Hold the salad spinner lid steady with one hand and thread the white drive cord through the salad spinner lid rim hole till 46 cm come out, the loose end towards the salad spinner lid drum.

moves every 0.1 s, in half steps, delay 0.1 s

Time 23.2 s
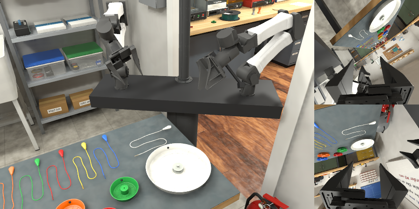C533 R470611467549556433587468537075 L536621464422541453528455415075

hold
R499502496501496504500 L497498495504498499500
R497504487501492513460 L492492488509494498460
R492508472499482524460 L486484472517488496460
R489514459500472537460 L477482456528480494481
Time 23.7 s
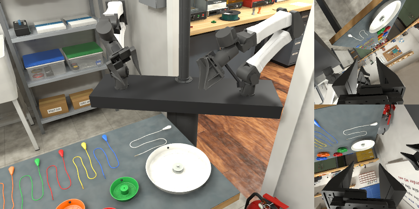C533 R470612465548559435587473540060 L535620462424544453529458414042

R486522442502458549473 L470484438541472492500
R483534429503448560500 L469494426549466490500
R485544417504438566500 L470504412555462490500
R490554414506432567500 L470514401555460491500
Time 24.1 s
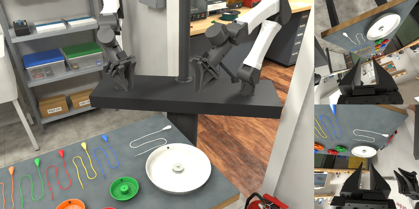C533 R467617453543575449576501565022 L529617450436561453545480413034

R498564414509428563500 L478526395555458493500
R505572419512428556500 L488540397552458495500
R510578426515426552500 L497552399552458495500
R513582429516426547500 L503560402550458497500
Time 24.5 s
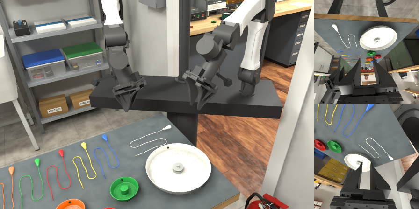C533 R467628436528592471532520593022 L525622429450578462567507426034

R516586438516428540500 L510564406547458498500
R518588447517432536500 L519568414543460499500
R519582459518438531500 L526572418541460501500
R519572469515448526500 L533574423541462501500
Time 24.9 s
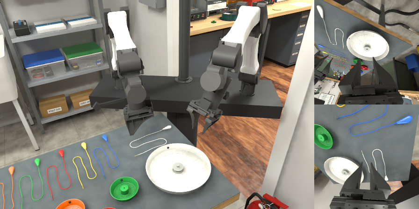C533 R470645424511599490480512597022 L526634411459587474584526452034

R512554480512460519500 L533568433536466502500
R507538487510472512500 L528558449530472502500
R504522491507484508500 L522544464522478501500
L516534475516484501500
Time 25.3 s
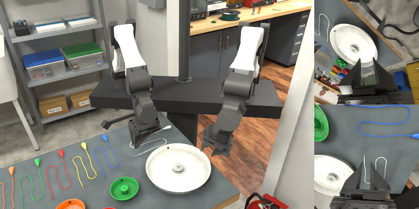C533 R472654420501600499456501590022 L532646399462591486591535477034

L511522486510490500500
R500504500
hold
hold
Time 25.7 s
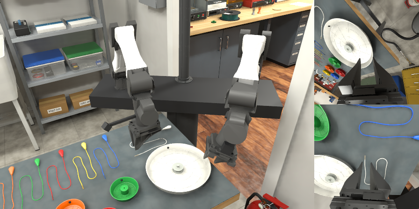C533 R473654420501600500455501589022 L533649396462592488592536484034

hold
R505512503500496502500 L504514501
R511522505499494504500 L508524500502496498500
R515534505499492504500 L510540500504494499500
R518540504499492506500 L512550501504494499500
R512536503 L506550499
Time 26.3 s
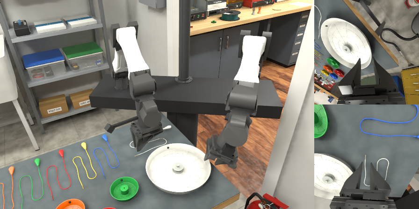C533 R474658420500600499453501588022 L534652396463592488592535486034

R507530504 L498542500
R502524502 L495532497
R499522504 L499524496
R500520502 L498516498
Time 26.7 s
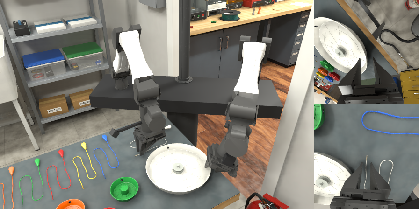C533 R476663420498600498451501587022 L534659395463592488593535487034

R499518504 L500510500
R499520504
hold
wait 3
R499520504502500500484 L498506500500498498466
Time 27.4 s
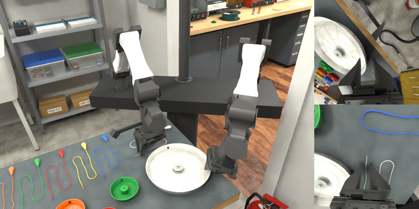C533 R476663420498600498451501587022 L534661395463592488593535488034

hold
L500506500500500500500
hold
R500520502500500502497
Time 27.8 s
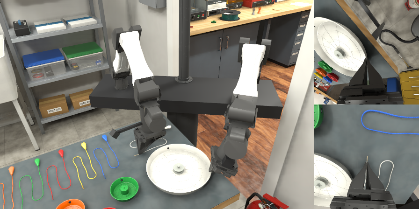C533 R476663420498600498451501587002 L534660395463592488593535488001

hold
R500520502502500500506
hold
hold
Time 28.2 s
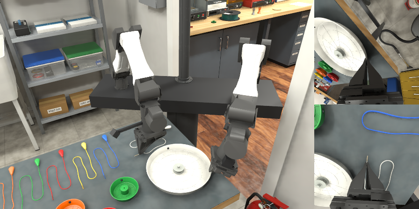C533 R476663420497600498451501587002 L534661395463592488593535488001

R502520502502498500497
hold
R499520504502500498505
hold
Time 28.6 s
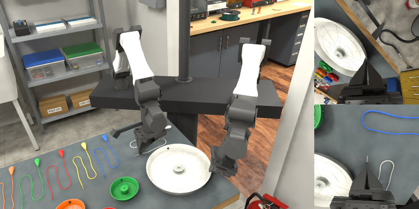C533 R476663420497600497451501587000 L534661395463592488593535488001

hold
hold
R498520508504500501497
hold
R499520506504500501506
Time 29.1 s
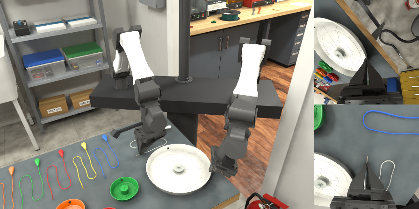C533 R476663420497600497451502587000 L534661395463592488593535488001

hold
hold
R497520503502500498497
R499514504
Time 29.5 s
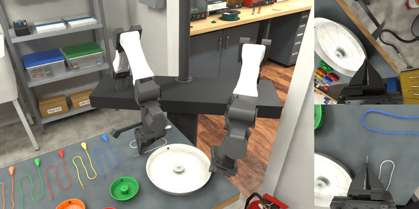C533 R476663420497600497451501587002 L534661395463592488593535488001

R501504504
R502498502502500500506
R502498500
R501498496500500498522
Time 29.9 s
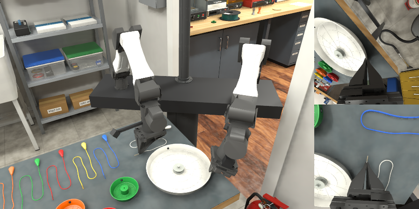C533 R476663421497600498451500587002 L534661395463592488593535488001

hold
R504500499
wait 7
R498498500500500498488
R496498499
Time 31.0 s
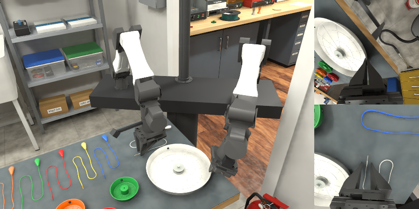C533 R476663420497600498451500587024 L534661395463592488593535488001

R498502500
R498506500
R498510500
R498510502
R500510502
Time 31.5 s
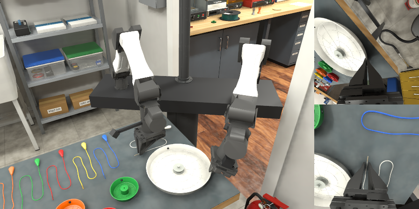C533 R475663420497600498451501587012 L534661395463592488593535488001

hold
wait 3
R499510504502498500494
hold
hold
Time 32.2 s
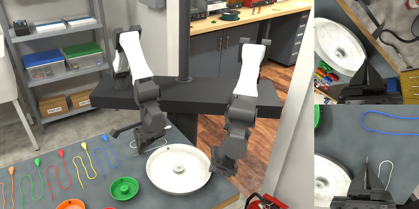C533 R476663420497600498450500587003 L534661395463592488593535488001

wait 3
R500496500500500500500 L501508506500494500500
R500480500500504498500 L501510513500488500500
R498464498500518498500 L502512521502478498500
R504450493498534498497 L502514529502472498500
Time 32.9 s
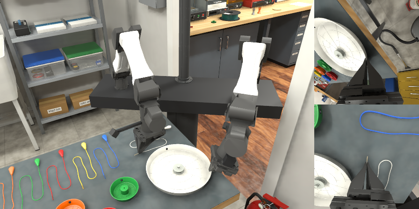C533 R475662421497600499453499588003 L534660396463592485593536493001

R503454486495558497500 L500514539502466498500
R505472487495578497503 L500514545503464497500
R505494489499590496500 L496514548503464497500
R502504490503594497500 L496516548503464497500
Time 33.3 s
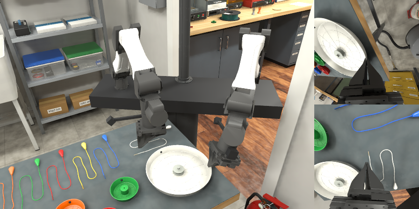C533 R476654418498600497493503600001 L534660401468592476592536515001

R502504492503594497500 L494516548503462497500
R504500491501596496500 L492516547503462497500
R504498491501594496500 L490516547505464495500
R505498489501592496500 L490516545505464495500
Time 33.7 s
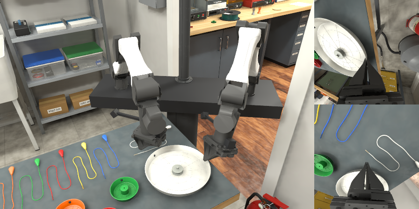C533 R477654416500600498555502584001 L531660408474591468584537539001

R505500489501594496500 L488516545505462495500
R505502489503594497500 L486518546505462495500
R505502489503594495500 L484518544505466495500
R505502489501594494500 L485518542505468495500
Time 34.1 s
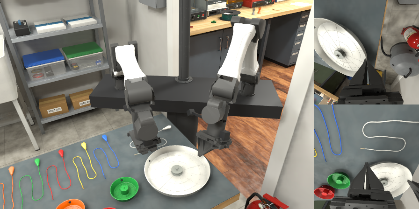C533 R478653414501600498594500535001 L527660413483591462571538560001

R504500491501594496500 L492518537505476495500
R504500491503594497500 L497518532505484495500
R505500489505594495500
R504500491505594495500 L507520524508498493500
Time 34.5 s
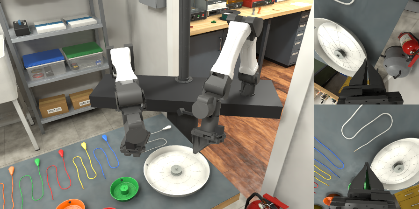C533 R479653411502600497596497471001 L524660416489591459560539570001

R503498488503596497500
R502496490503596497500
R505492489503594495500
R505490487501594494500
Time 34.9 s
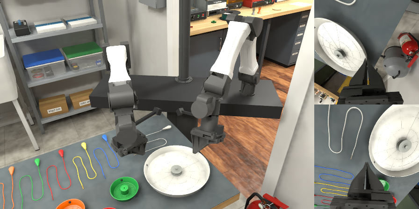C533 R479654410503600499559497419001 L524660416489591459559538571001

R503488484501590496500
R503488486501584496500
R503490488501566496500
R502492492500546498500
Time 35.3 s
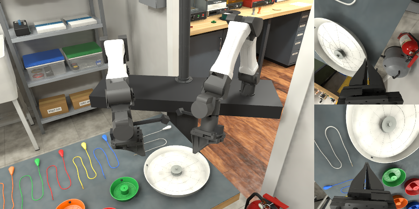C533 R480653407504600498504498400001 L524660416489591459559539571001

R499494494498524498500
hold
hold
hold
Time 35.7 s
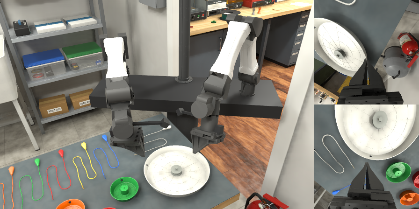C533 R480653407504600498489499401001 L524660416489591459559539571001

hold
R505492505498486500500
R507492514496466501517
R508494528496438501500
R511496543495414503500
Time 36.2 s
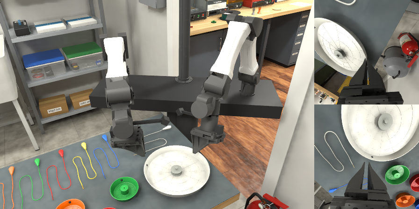C533 R481653409504600498504498400018 L524660416489591459559539571001

R507500551495398503500
R499500551495390503500
R492502547495388503500
R487500542495388505500
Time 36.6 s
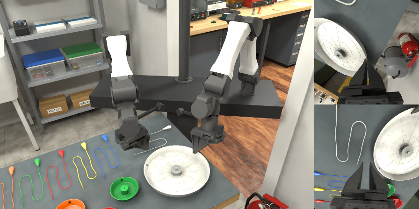C533 R481654419503600499568497427018 L524660416489591459559539571001

R482498535495388505500
R478498528495386503500
R475500521497386503500
R475500513497388503500
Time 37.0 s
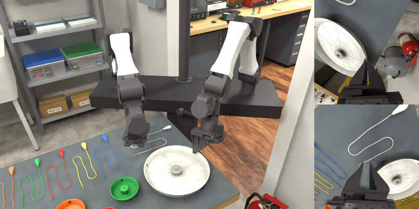C533 R478654426502600499600498495018 L524660416489591459559539571001

R477498503497388503500
R478498497497386503500
R484498490497386503500
R489498485497386503500
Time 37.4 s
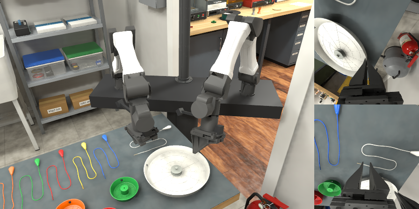C533 R473655427500600500575500566018 L524660416489591459559539571001

R496498481497386503500
R502496480499388504500
R509498477499390504500
R515502479500394502500
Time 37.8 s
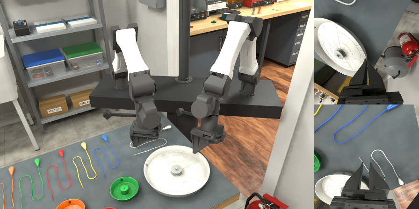C533 R472655424498600499507501600018 L524660416489591459559539571001

R516510483500412502500
R513518488500436502500
R510528492498462502500
R505532495
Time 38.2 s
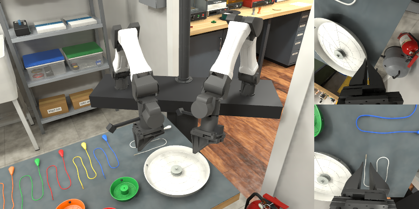C533 R475659421498600499455500589018 L524660416489591459559539571001

R502532498
R500530500
R500524502
R499518504
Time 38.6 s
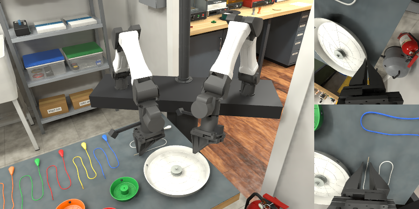C533 R475663420498600497451502587018 L524660416489591459559539571001

R499518504
R501518504
hold
hold
hold
R499520504502498502488
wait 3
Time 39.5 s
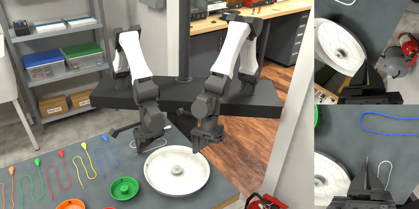C533 R475663421497600498451500587003 L524660416489591459560538571001

R502518498500498498497
hold
R504520499500498500506
hold
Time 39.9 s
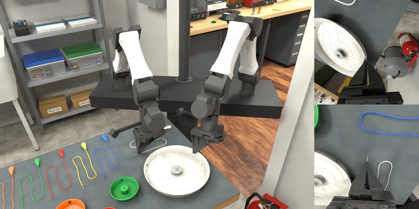C533 R475663421497600498451500587000 L524660416489591459560538571001

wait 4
R499514504
R499508504
R501504504
R501498504
R502492502
R500484500
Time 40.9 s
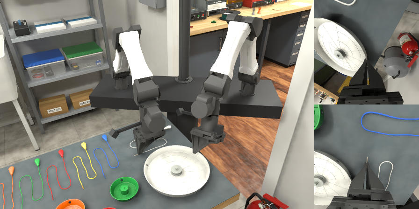C533 R475663421497600498451501587002 L524660416489591460560538571001

R504472499
R503466497
R501470496
hold
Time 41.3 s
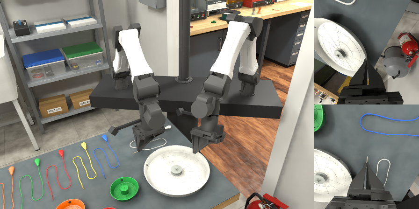C533 R475659421497600499451500587002 L524660416489591460560538571001

hold
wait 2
R504480499500502498500
R505470497500508498500
R501466496498524498500
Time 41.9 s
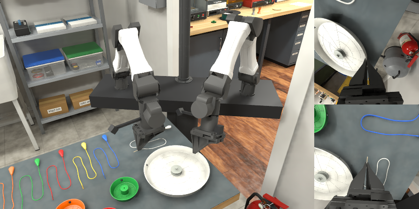C533 R475658421497600499451500587002 L524660416489591459560538571001

R500470498497544497500
R502486498497564497500
R501504496498580498500
R497516493501590496500
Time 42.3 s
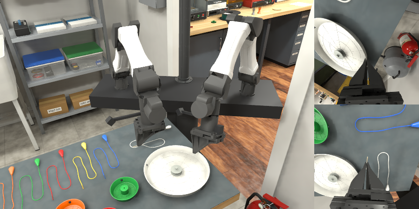C533 R475653420498600497476502597002 L524660416489591460560538571001

R492516492501592496500
R488508487501594496500
R487504483501594496500
R490504479501594494500
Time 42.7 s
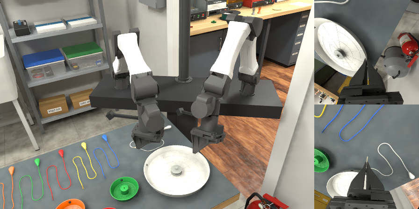C533 R474655418499600498537503593002 L524660416489591460560538571001

R490504481501594494500
R490504481501594496500
R490504479503594497500
R492504480501592494500
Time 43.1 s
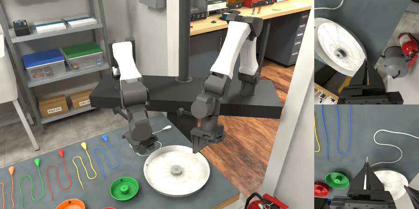C533 R472654414500600497585501552002 L524660416489591460560538571001

R492504480501594494500
R494502482501594494500
R496502481501594494500
R503502486503592495500
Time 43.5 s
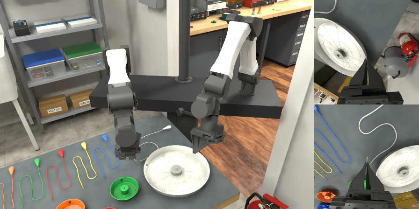C533 R471655410502600496600498491002 L524660416489591460560538571001

R509500488505594495500
R516500491505592495500
R520496494505592495500
R520488494505594495500
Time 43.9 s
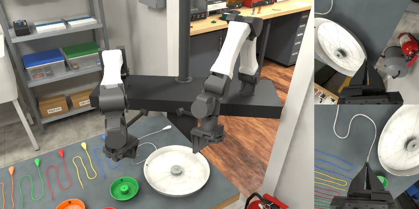C533 R472655407503600496575496434002 L524660416489591460560538571001

R521482488501594494500
R519482488499590494500
R515484489499584496500
R514486493501564496500
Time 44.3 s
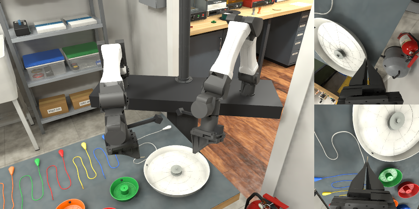C533 R476654406504600498521497402002 L524660416489591459560538571001

R513490495501542496500
R509492498500522498500
R504494499
hold
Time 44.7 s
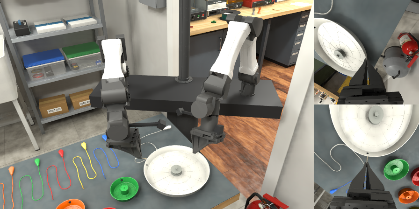C533 R478653405505600498488498401002 L524660416489591459560538571001

hold
hold
R498496500497500493500
R494502501496500489500
R489512502496500483500
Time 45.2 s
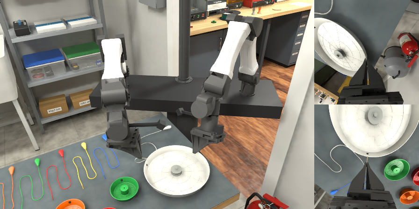C533 R477653405507600497487498401002 L524660416489591460560538571001

R484520501496500481500
R484522501498500483500
R492522500498500489500
R503518497
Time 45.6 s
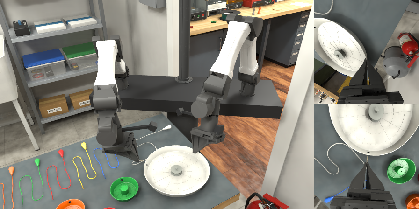C533 R475658405517598496487498401002 L524660416489591460560538571001

R507518497
R505518497
R506518501
hold
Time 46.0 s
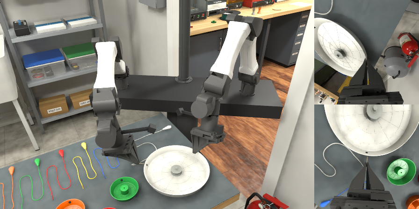C533 R476660404518598495487497401002 L524660416489591459560538571001

hold
hold
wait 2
R507510504500500498500
R509512506501500496500
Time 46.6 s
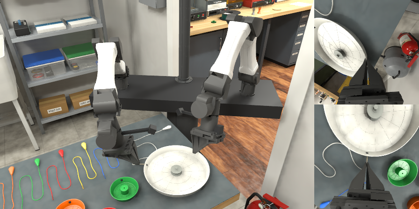C533 R476660405518598495487497401002 L524660416489591459560538571001

R507510506501500496500
hold
R506502501
R504502501
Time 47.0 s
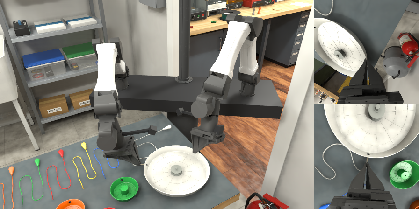C533 R476662405520598495487497401002 L524660416489591459560538571001

hold
hold
R502502498
R505504497497500497500
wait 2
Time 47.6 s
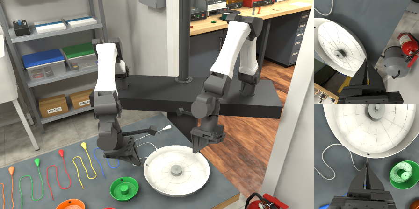C533 R476662405520598494487497401002 L524660416489591459560538571001

R502498498500500500500
hold
hold
hold
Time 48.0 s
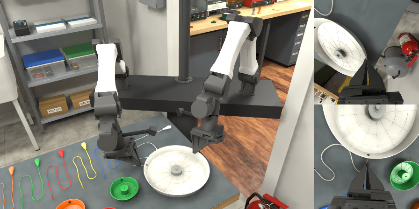C533 R476663405520598494487497401002 L524660416489591459560538571001

R500496498
R500494498
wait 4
R500494498
hold
hold
hold
R500494498500500502500
hold
hold
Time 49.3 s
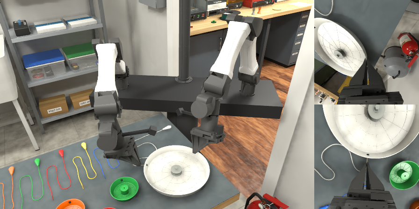C533 R476662405520598494487497401002 L524660416489591459560538571001

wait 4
R502496500500500498500
R504494501
hold
hold
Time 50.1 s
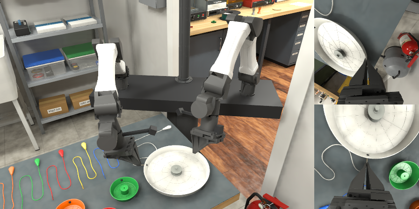C533 R477662405520598494487497401002 L524660416489591459560538571001

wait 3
R505494497498500498500
R508492493497500495500
R508492493
R511492496497498495500
R507492495
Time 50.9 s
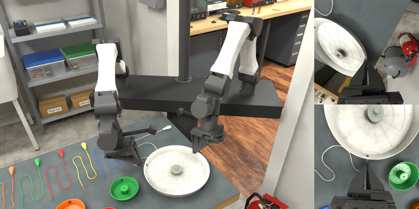C533 R477661405522597494487496401002 L524660416489591459560538571001

R511492496499500496500
R505494495499500496500
hold
R507496497
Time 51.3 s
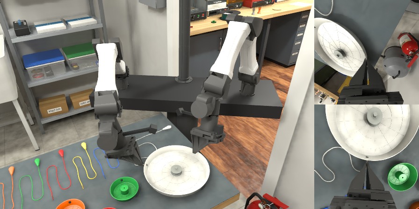C533 R478661404524597493487496401002 L524660416489591459560538571001

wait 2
R504500499
R511500498
R513502499
R515502499
R513500497
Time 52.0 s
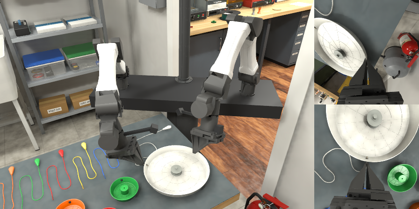C533 R480661404524597493487496401002 L524660416489591459560538571001

R511500496498500500500
hold
hold
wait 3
R506502499498500500518
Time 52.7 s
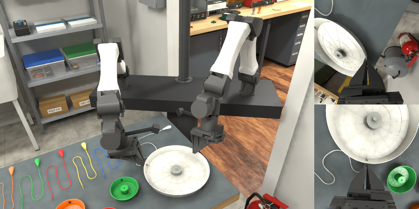C533 R481661404524597493487496401002 L524660416489591459560538571001

hold
hold
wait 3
R500490498
R496480499
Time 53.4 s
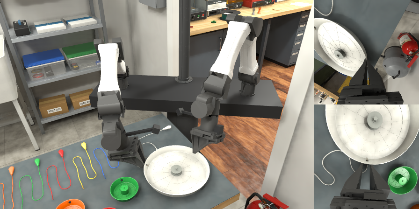C533 R481661404524597493487496401020 L524660416489591459560538571001

R495464503
R493448503498498500500
R492438498496490499500
R493440496492478500500
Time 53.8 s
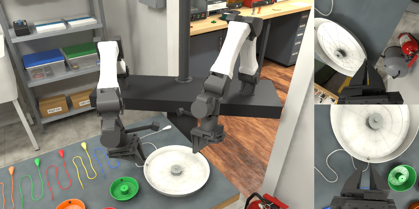C533 R480657405524597494487497401020 L524660416489591460560538571001

R499452496485456505500
R505468497479434510500
R505482495477420511500
R506498499477412513500
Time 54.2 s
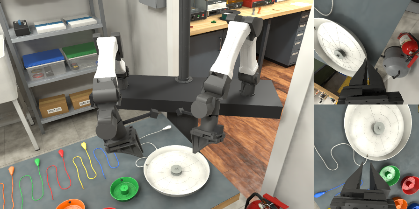C533 R479649405523597492515488402020 L524660416489591460560538571001

R509508504480408516500
R509510504480408518500
R508506500480410518500
R508504500478410518500
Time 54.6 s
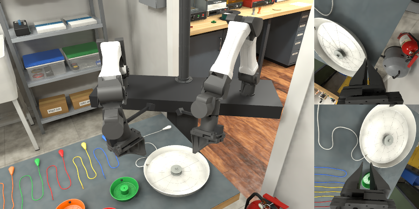C533 R481648404519598489570479431020 L524660416489591459560538571001

R508502500478410518500
R508502502478410518500
R507504497480410518500
R507504497481410520500
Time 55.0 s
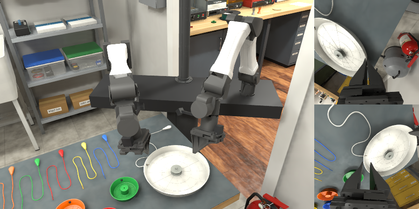C533 R482648404516597484598482488020 L524660416489591460560538571001

R509502496483408523500
R509502496485408523500
R509500496485408523500
R509502496485410521495
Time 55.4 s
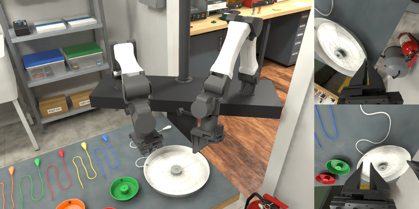C533 R484649404512598482587498549020 L524660416489591460560538571001

R511506498485410521500
R511508494485414521500
R511506496488432518500
R511504496489452512500
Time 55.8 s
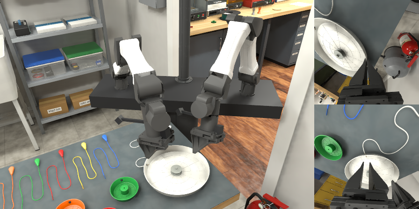C533 R486651404509598481543514589015 L524660416489591459560538571001

R507500497492474507500
hold
hold
hold
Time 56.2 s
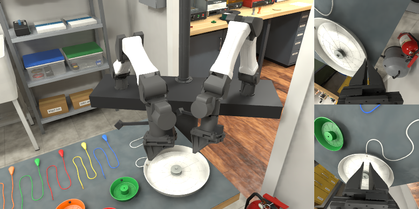C533 R487653403508597479521519596015 L524660416489591459560538571001

hold
R500500498
R499508496498498500500
R499516496
R501522496
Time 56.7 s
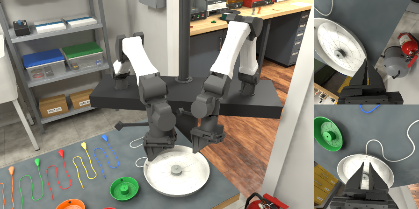C533 R487654403509597479521519596015 L524660416489591459560538571001

R498528498
R496528501
R492524500
R489520502
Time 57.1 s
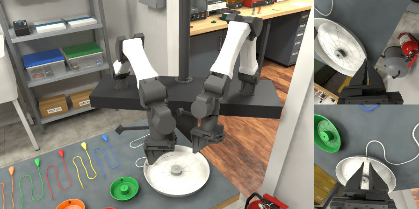C533 R487658403509597477521520596015 L524660416489591459560538571001

R489514502
hold
hold
hold
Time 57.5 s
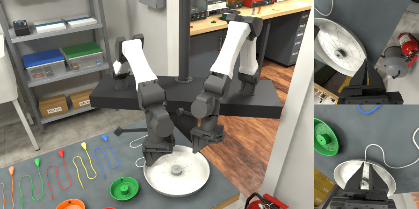C533 R485660403509597478521520596015 L524660416489591459560538571001

hold
R497504497
R495508497500500502500
R495508497497500503500
R493510496497500503500
hold
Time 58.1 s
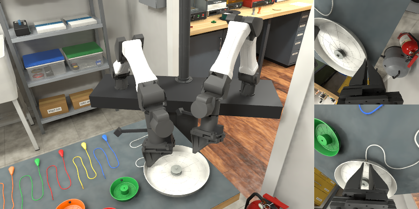C533 R485660403508597477521521596015 L524660416489591459560538571001

hold
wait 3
R493506503501500504491
hold
hold
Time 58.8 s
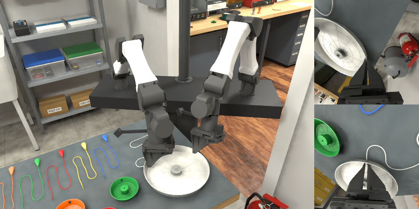C533 R485661402508597476520522595003 L524660416489591459560538571001

hold
R493506503502500502497
hold
R495506503502500502506
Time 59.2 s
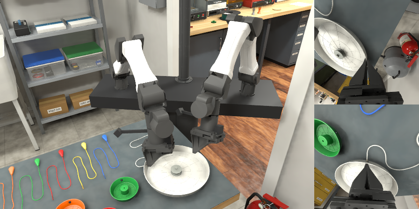C533 R485661402508597476521522595000 L524660416489591459560538571001

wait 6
R498504502
R502502502
R508496500
R519490496
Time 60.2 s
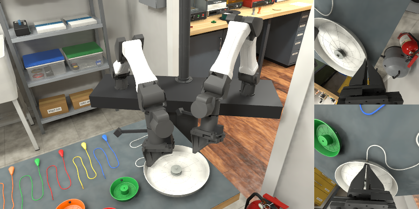C533 R485661402507597476520522595002 L524660416489591459560538571001

R528488494
R530486494
R525490497
R518494500
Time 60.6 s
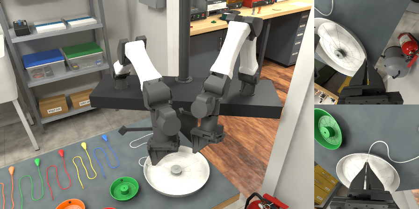C533 R490657401507597476520522595002 L524660416489591459560538571001

R510500500
R504502501
hold
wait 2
R503496503498498498500
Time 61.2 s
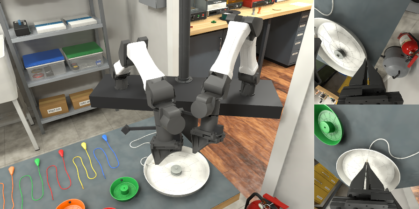C533 R492656401508597476520522595002 L524660416489591459560538571001

R505484503494494490500
R513462507488486479500
R519438506482480469500
R524410503477478462500
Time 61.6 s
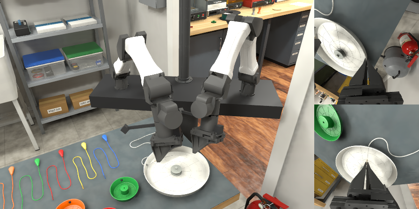C533 R494653402517595473517524596002 L524660416489591459560538571001

R528396504474476460500
R529390508474480468500
R532388515476486476500
R528390512476496487500
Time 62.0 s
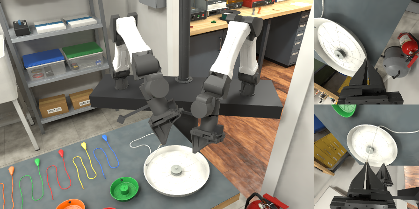C533 R500633403543582462511537592002 L524660416489591459560538571001

R530392513477504495500
R532394515473510502500
R534392514468514507500
R532386511462514506500
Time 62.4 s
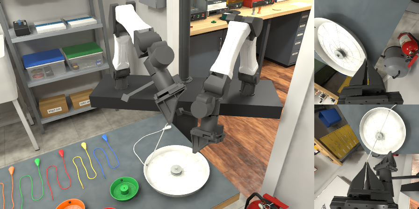C533 R505614405543574448514552584002 L524660416489591459560538571001

R531382507458510503500
R529378508460504495500
R528376510464498488500
R530376511467496485500
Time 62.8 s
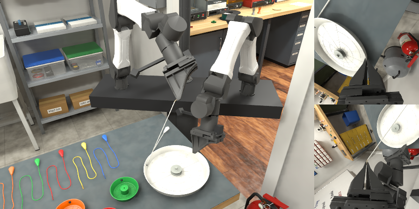C533 R511593407539559429517571568002 L524660416489591459560538571001

R535374510465494482500
R535376510467492481500
R533380509469492481500
R527390508475494484500
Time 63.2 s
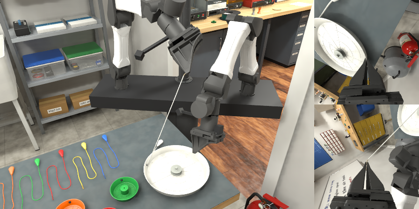C533 R518572409547540421523581554002 L524660416489591459560538571001

R524402511478496487500
R518416510486498491500
R515434507491498494500
R511452505
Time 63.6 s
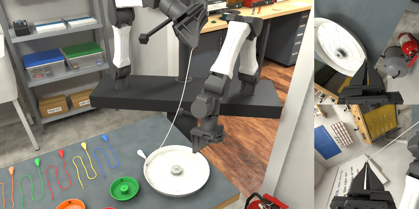C533 R522556410552527419528585545002 L524660416489591459560538571001

R509470504
R508484502
R506492499
hold
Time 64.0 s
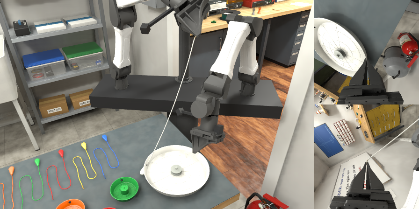C533 R523549411552525419528585544002 L524660416489591459560538571001

R502498498
hold
hold
hold
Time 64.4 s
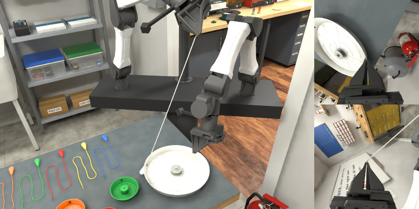C533 R524549411552525419528585544002 L524660416489591459560538571001

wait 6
R492508500502502502500
R482518500505502503500
R465536503511500506500
R442546502512500509500
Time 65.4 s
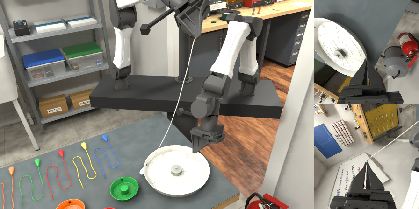C533 R522551411552528419527584546002 L524660416489591459560538571001

R430556503516502510500
R433562506518500510500
R457568509520498511500
R484576509520498511500
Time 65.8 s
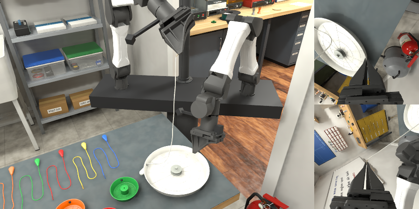C533 R510563411549540423522580556002 L524660416489591459560538571001

R517580506518500510500
R540586496519502508500
R556594486523500507500
R559594472523498507500
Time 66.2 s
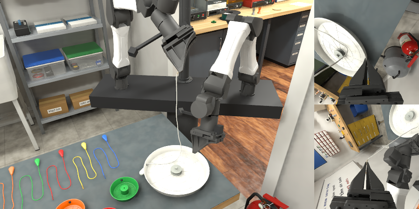C533 R514578411547552428518574565002 L524660416489591459560538571001

R553590456526498502500
R542586446529496496500
R533580442532488484500
R517576438532484474500
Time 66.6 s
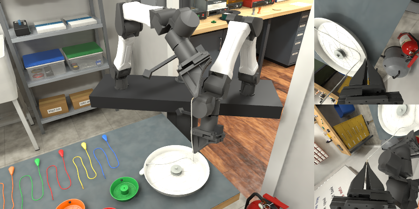C533 R524595402549563440516561577002 L524660417489591459560538571001

R505574438530478466500
R500572445525472460500
R498570454517462459500
R498566461507458459500
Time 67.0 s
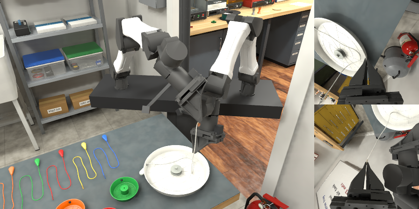C533 R525608391572558461514542590002 L524660417489591460560538571001

R497562465499462469500
R492562470496474483500
R480566469500492500500
R471570471505512515500
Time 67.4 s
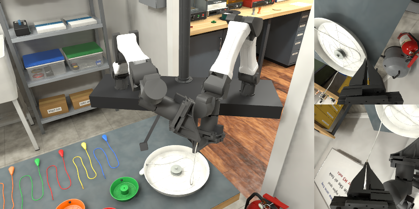C533 R524620385587544479501541591002 L524660417489591460560538571001

R457572472507528532500
R442576477509538545500
R437582490509540551500
R438588505511536554500
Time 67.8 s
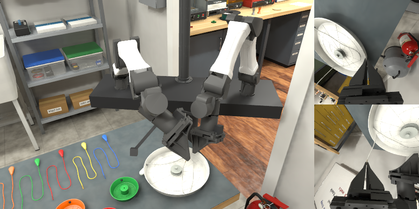C533 R515633380570563466510538592002 L524660417489591459560538571001

R444590523516526549500
R450588534522520542500
R460580542524514530500
R472570543525510518500
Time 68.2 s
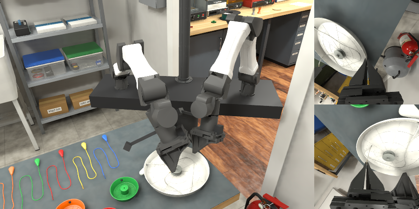C533 R505649384541584465515532594002 L524660417489591459560538571001

R483554539523506509500
R491544533519504506500
R496534526513502505500
R498524518
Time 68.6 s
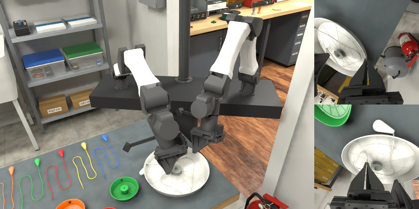C533 R502658391535590475517520596002 L524660417489591460560538571001

R499518512505500503500
hold
hold
hold
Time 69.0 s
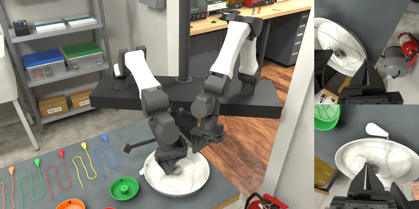C533 R502661393534591478516518597002 L524660417489591459560538571001

L507514516
R502498498500500500514 L506512511508502493523
L505508507
R504500501 L501506504
hold
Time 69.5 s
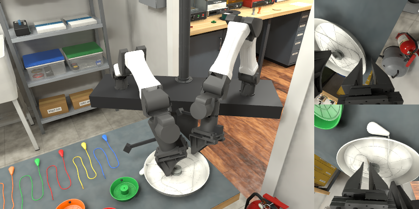C533 R502660392534591477517518597016 L525661417491592462561535571024

R501502504 L496498501
R499492506 L499490504
R498478510500500500500 L502478511
R492452517494502499500 L504456519497502503500
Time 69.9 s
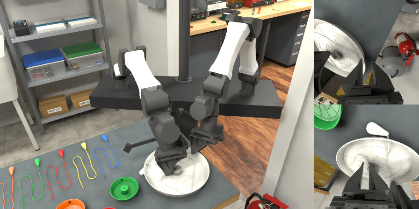C533 R501659393534591477517518597016 L525660418492593463561534572024

R491428525488504499500 L510438531492504508500
R481414539476508497500 L526426542486506515500
R478412555468510495500 L538422549481508522500
R474420572464512494500 L545420557480510528500
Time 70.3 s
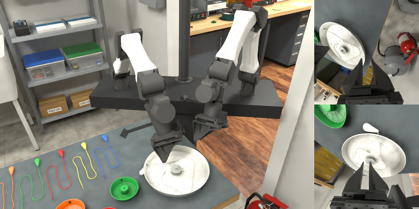C533 R499647399534588467520527594016 L528648424484589457560543567024

R473430570466512495500 L547422555478510528500
R475450560474510496500 L542438544483508523500
R481468541484506497500 L526460530488506516500
R487484524492504498500 L515482516
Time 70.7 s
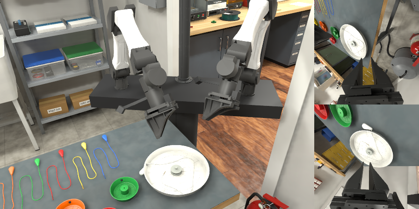C533 R494634410534578447527546585016 L536634432467578447555562557024

hold
hold
hold
hold
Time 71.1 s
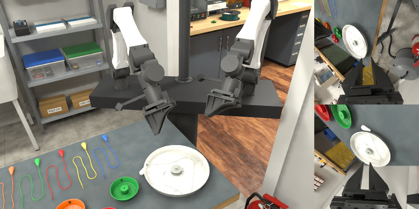C533 R493633412534577446528547584016 L537633434465577446554563556024

hold
hold
hold
hold
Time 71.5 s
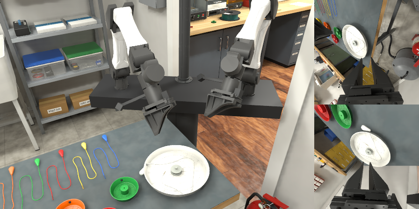C533 R493634412534577446528547584016 L537633434465577446554563556024

hold
hold
hold
hold
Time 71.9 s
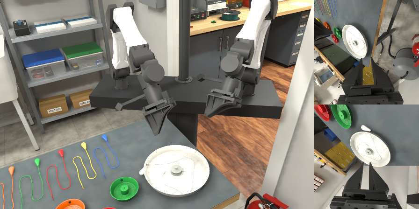C533 R493634412534577446528547584016 L537633434465577446554563556024

done
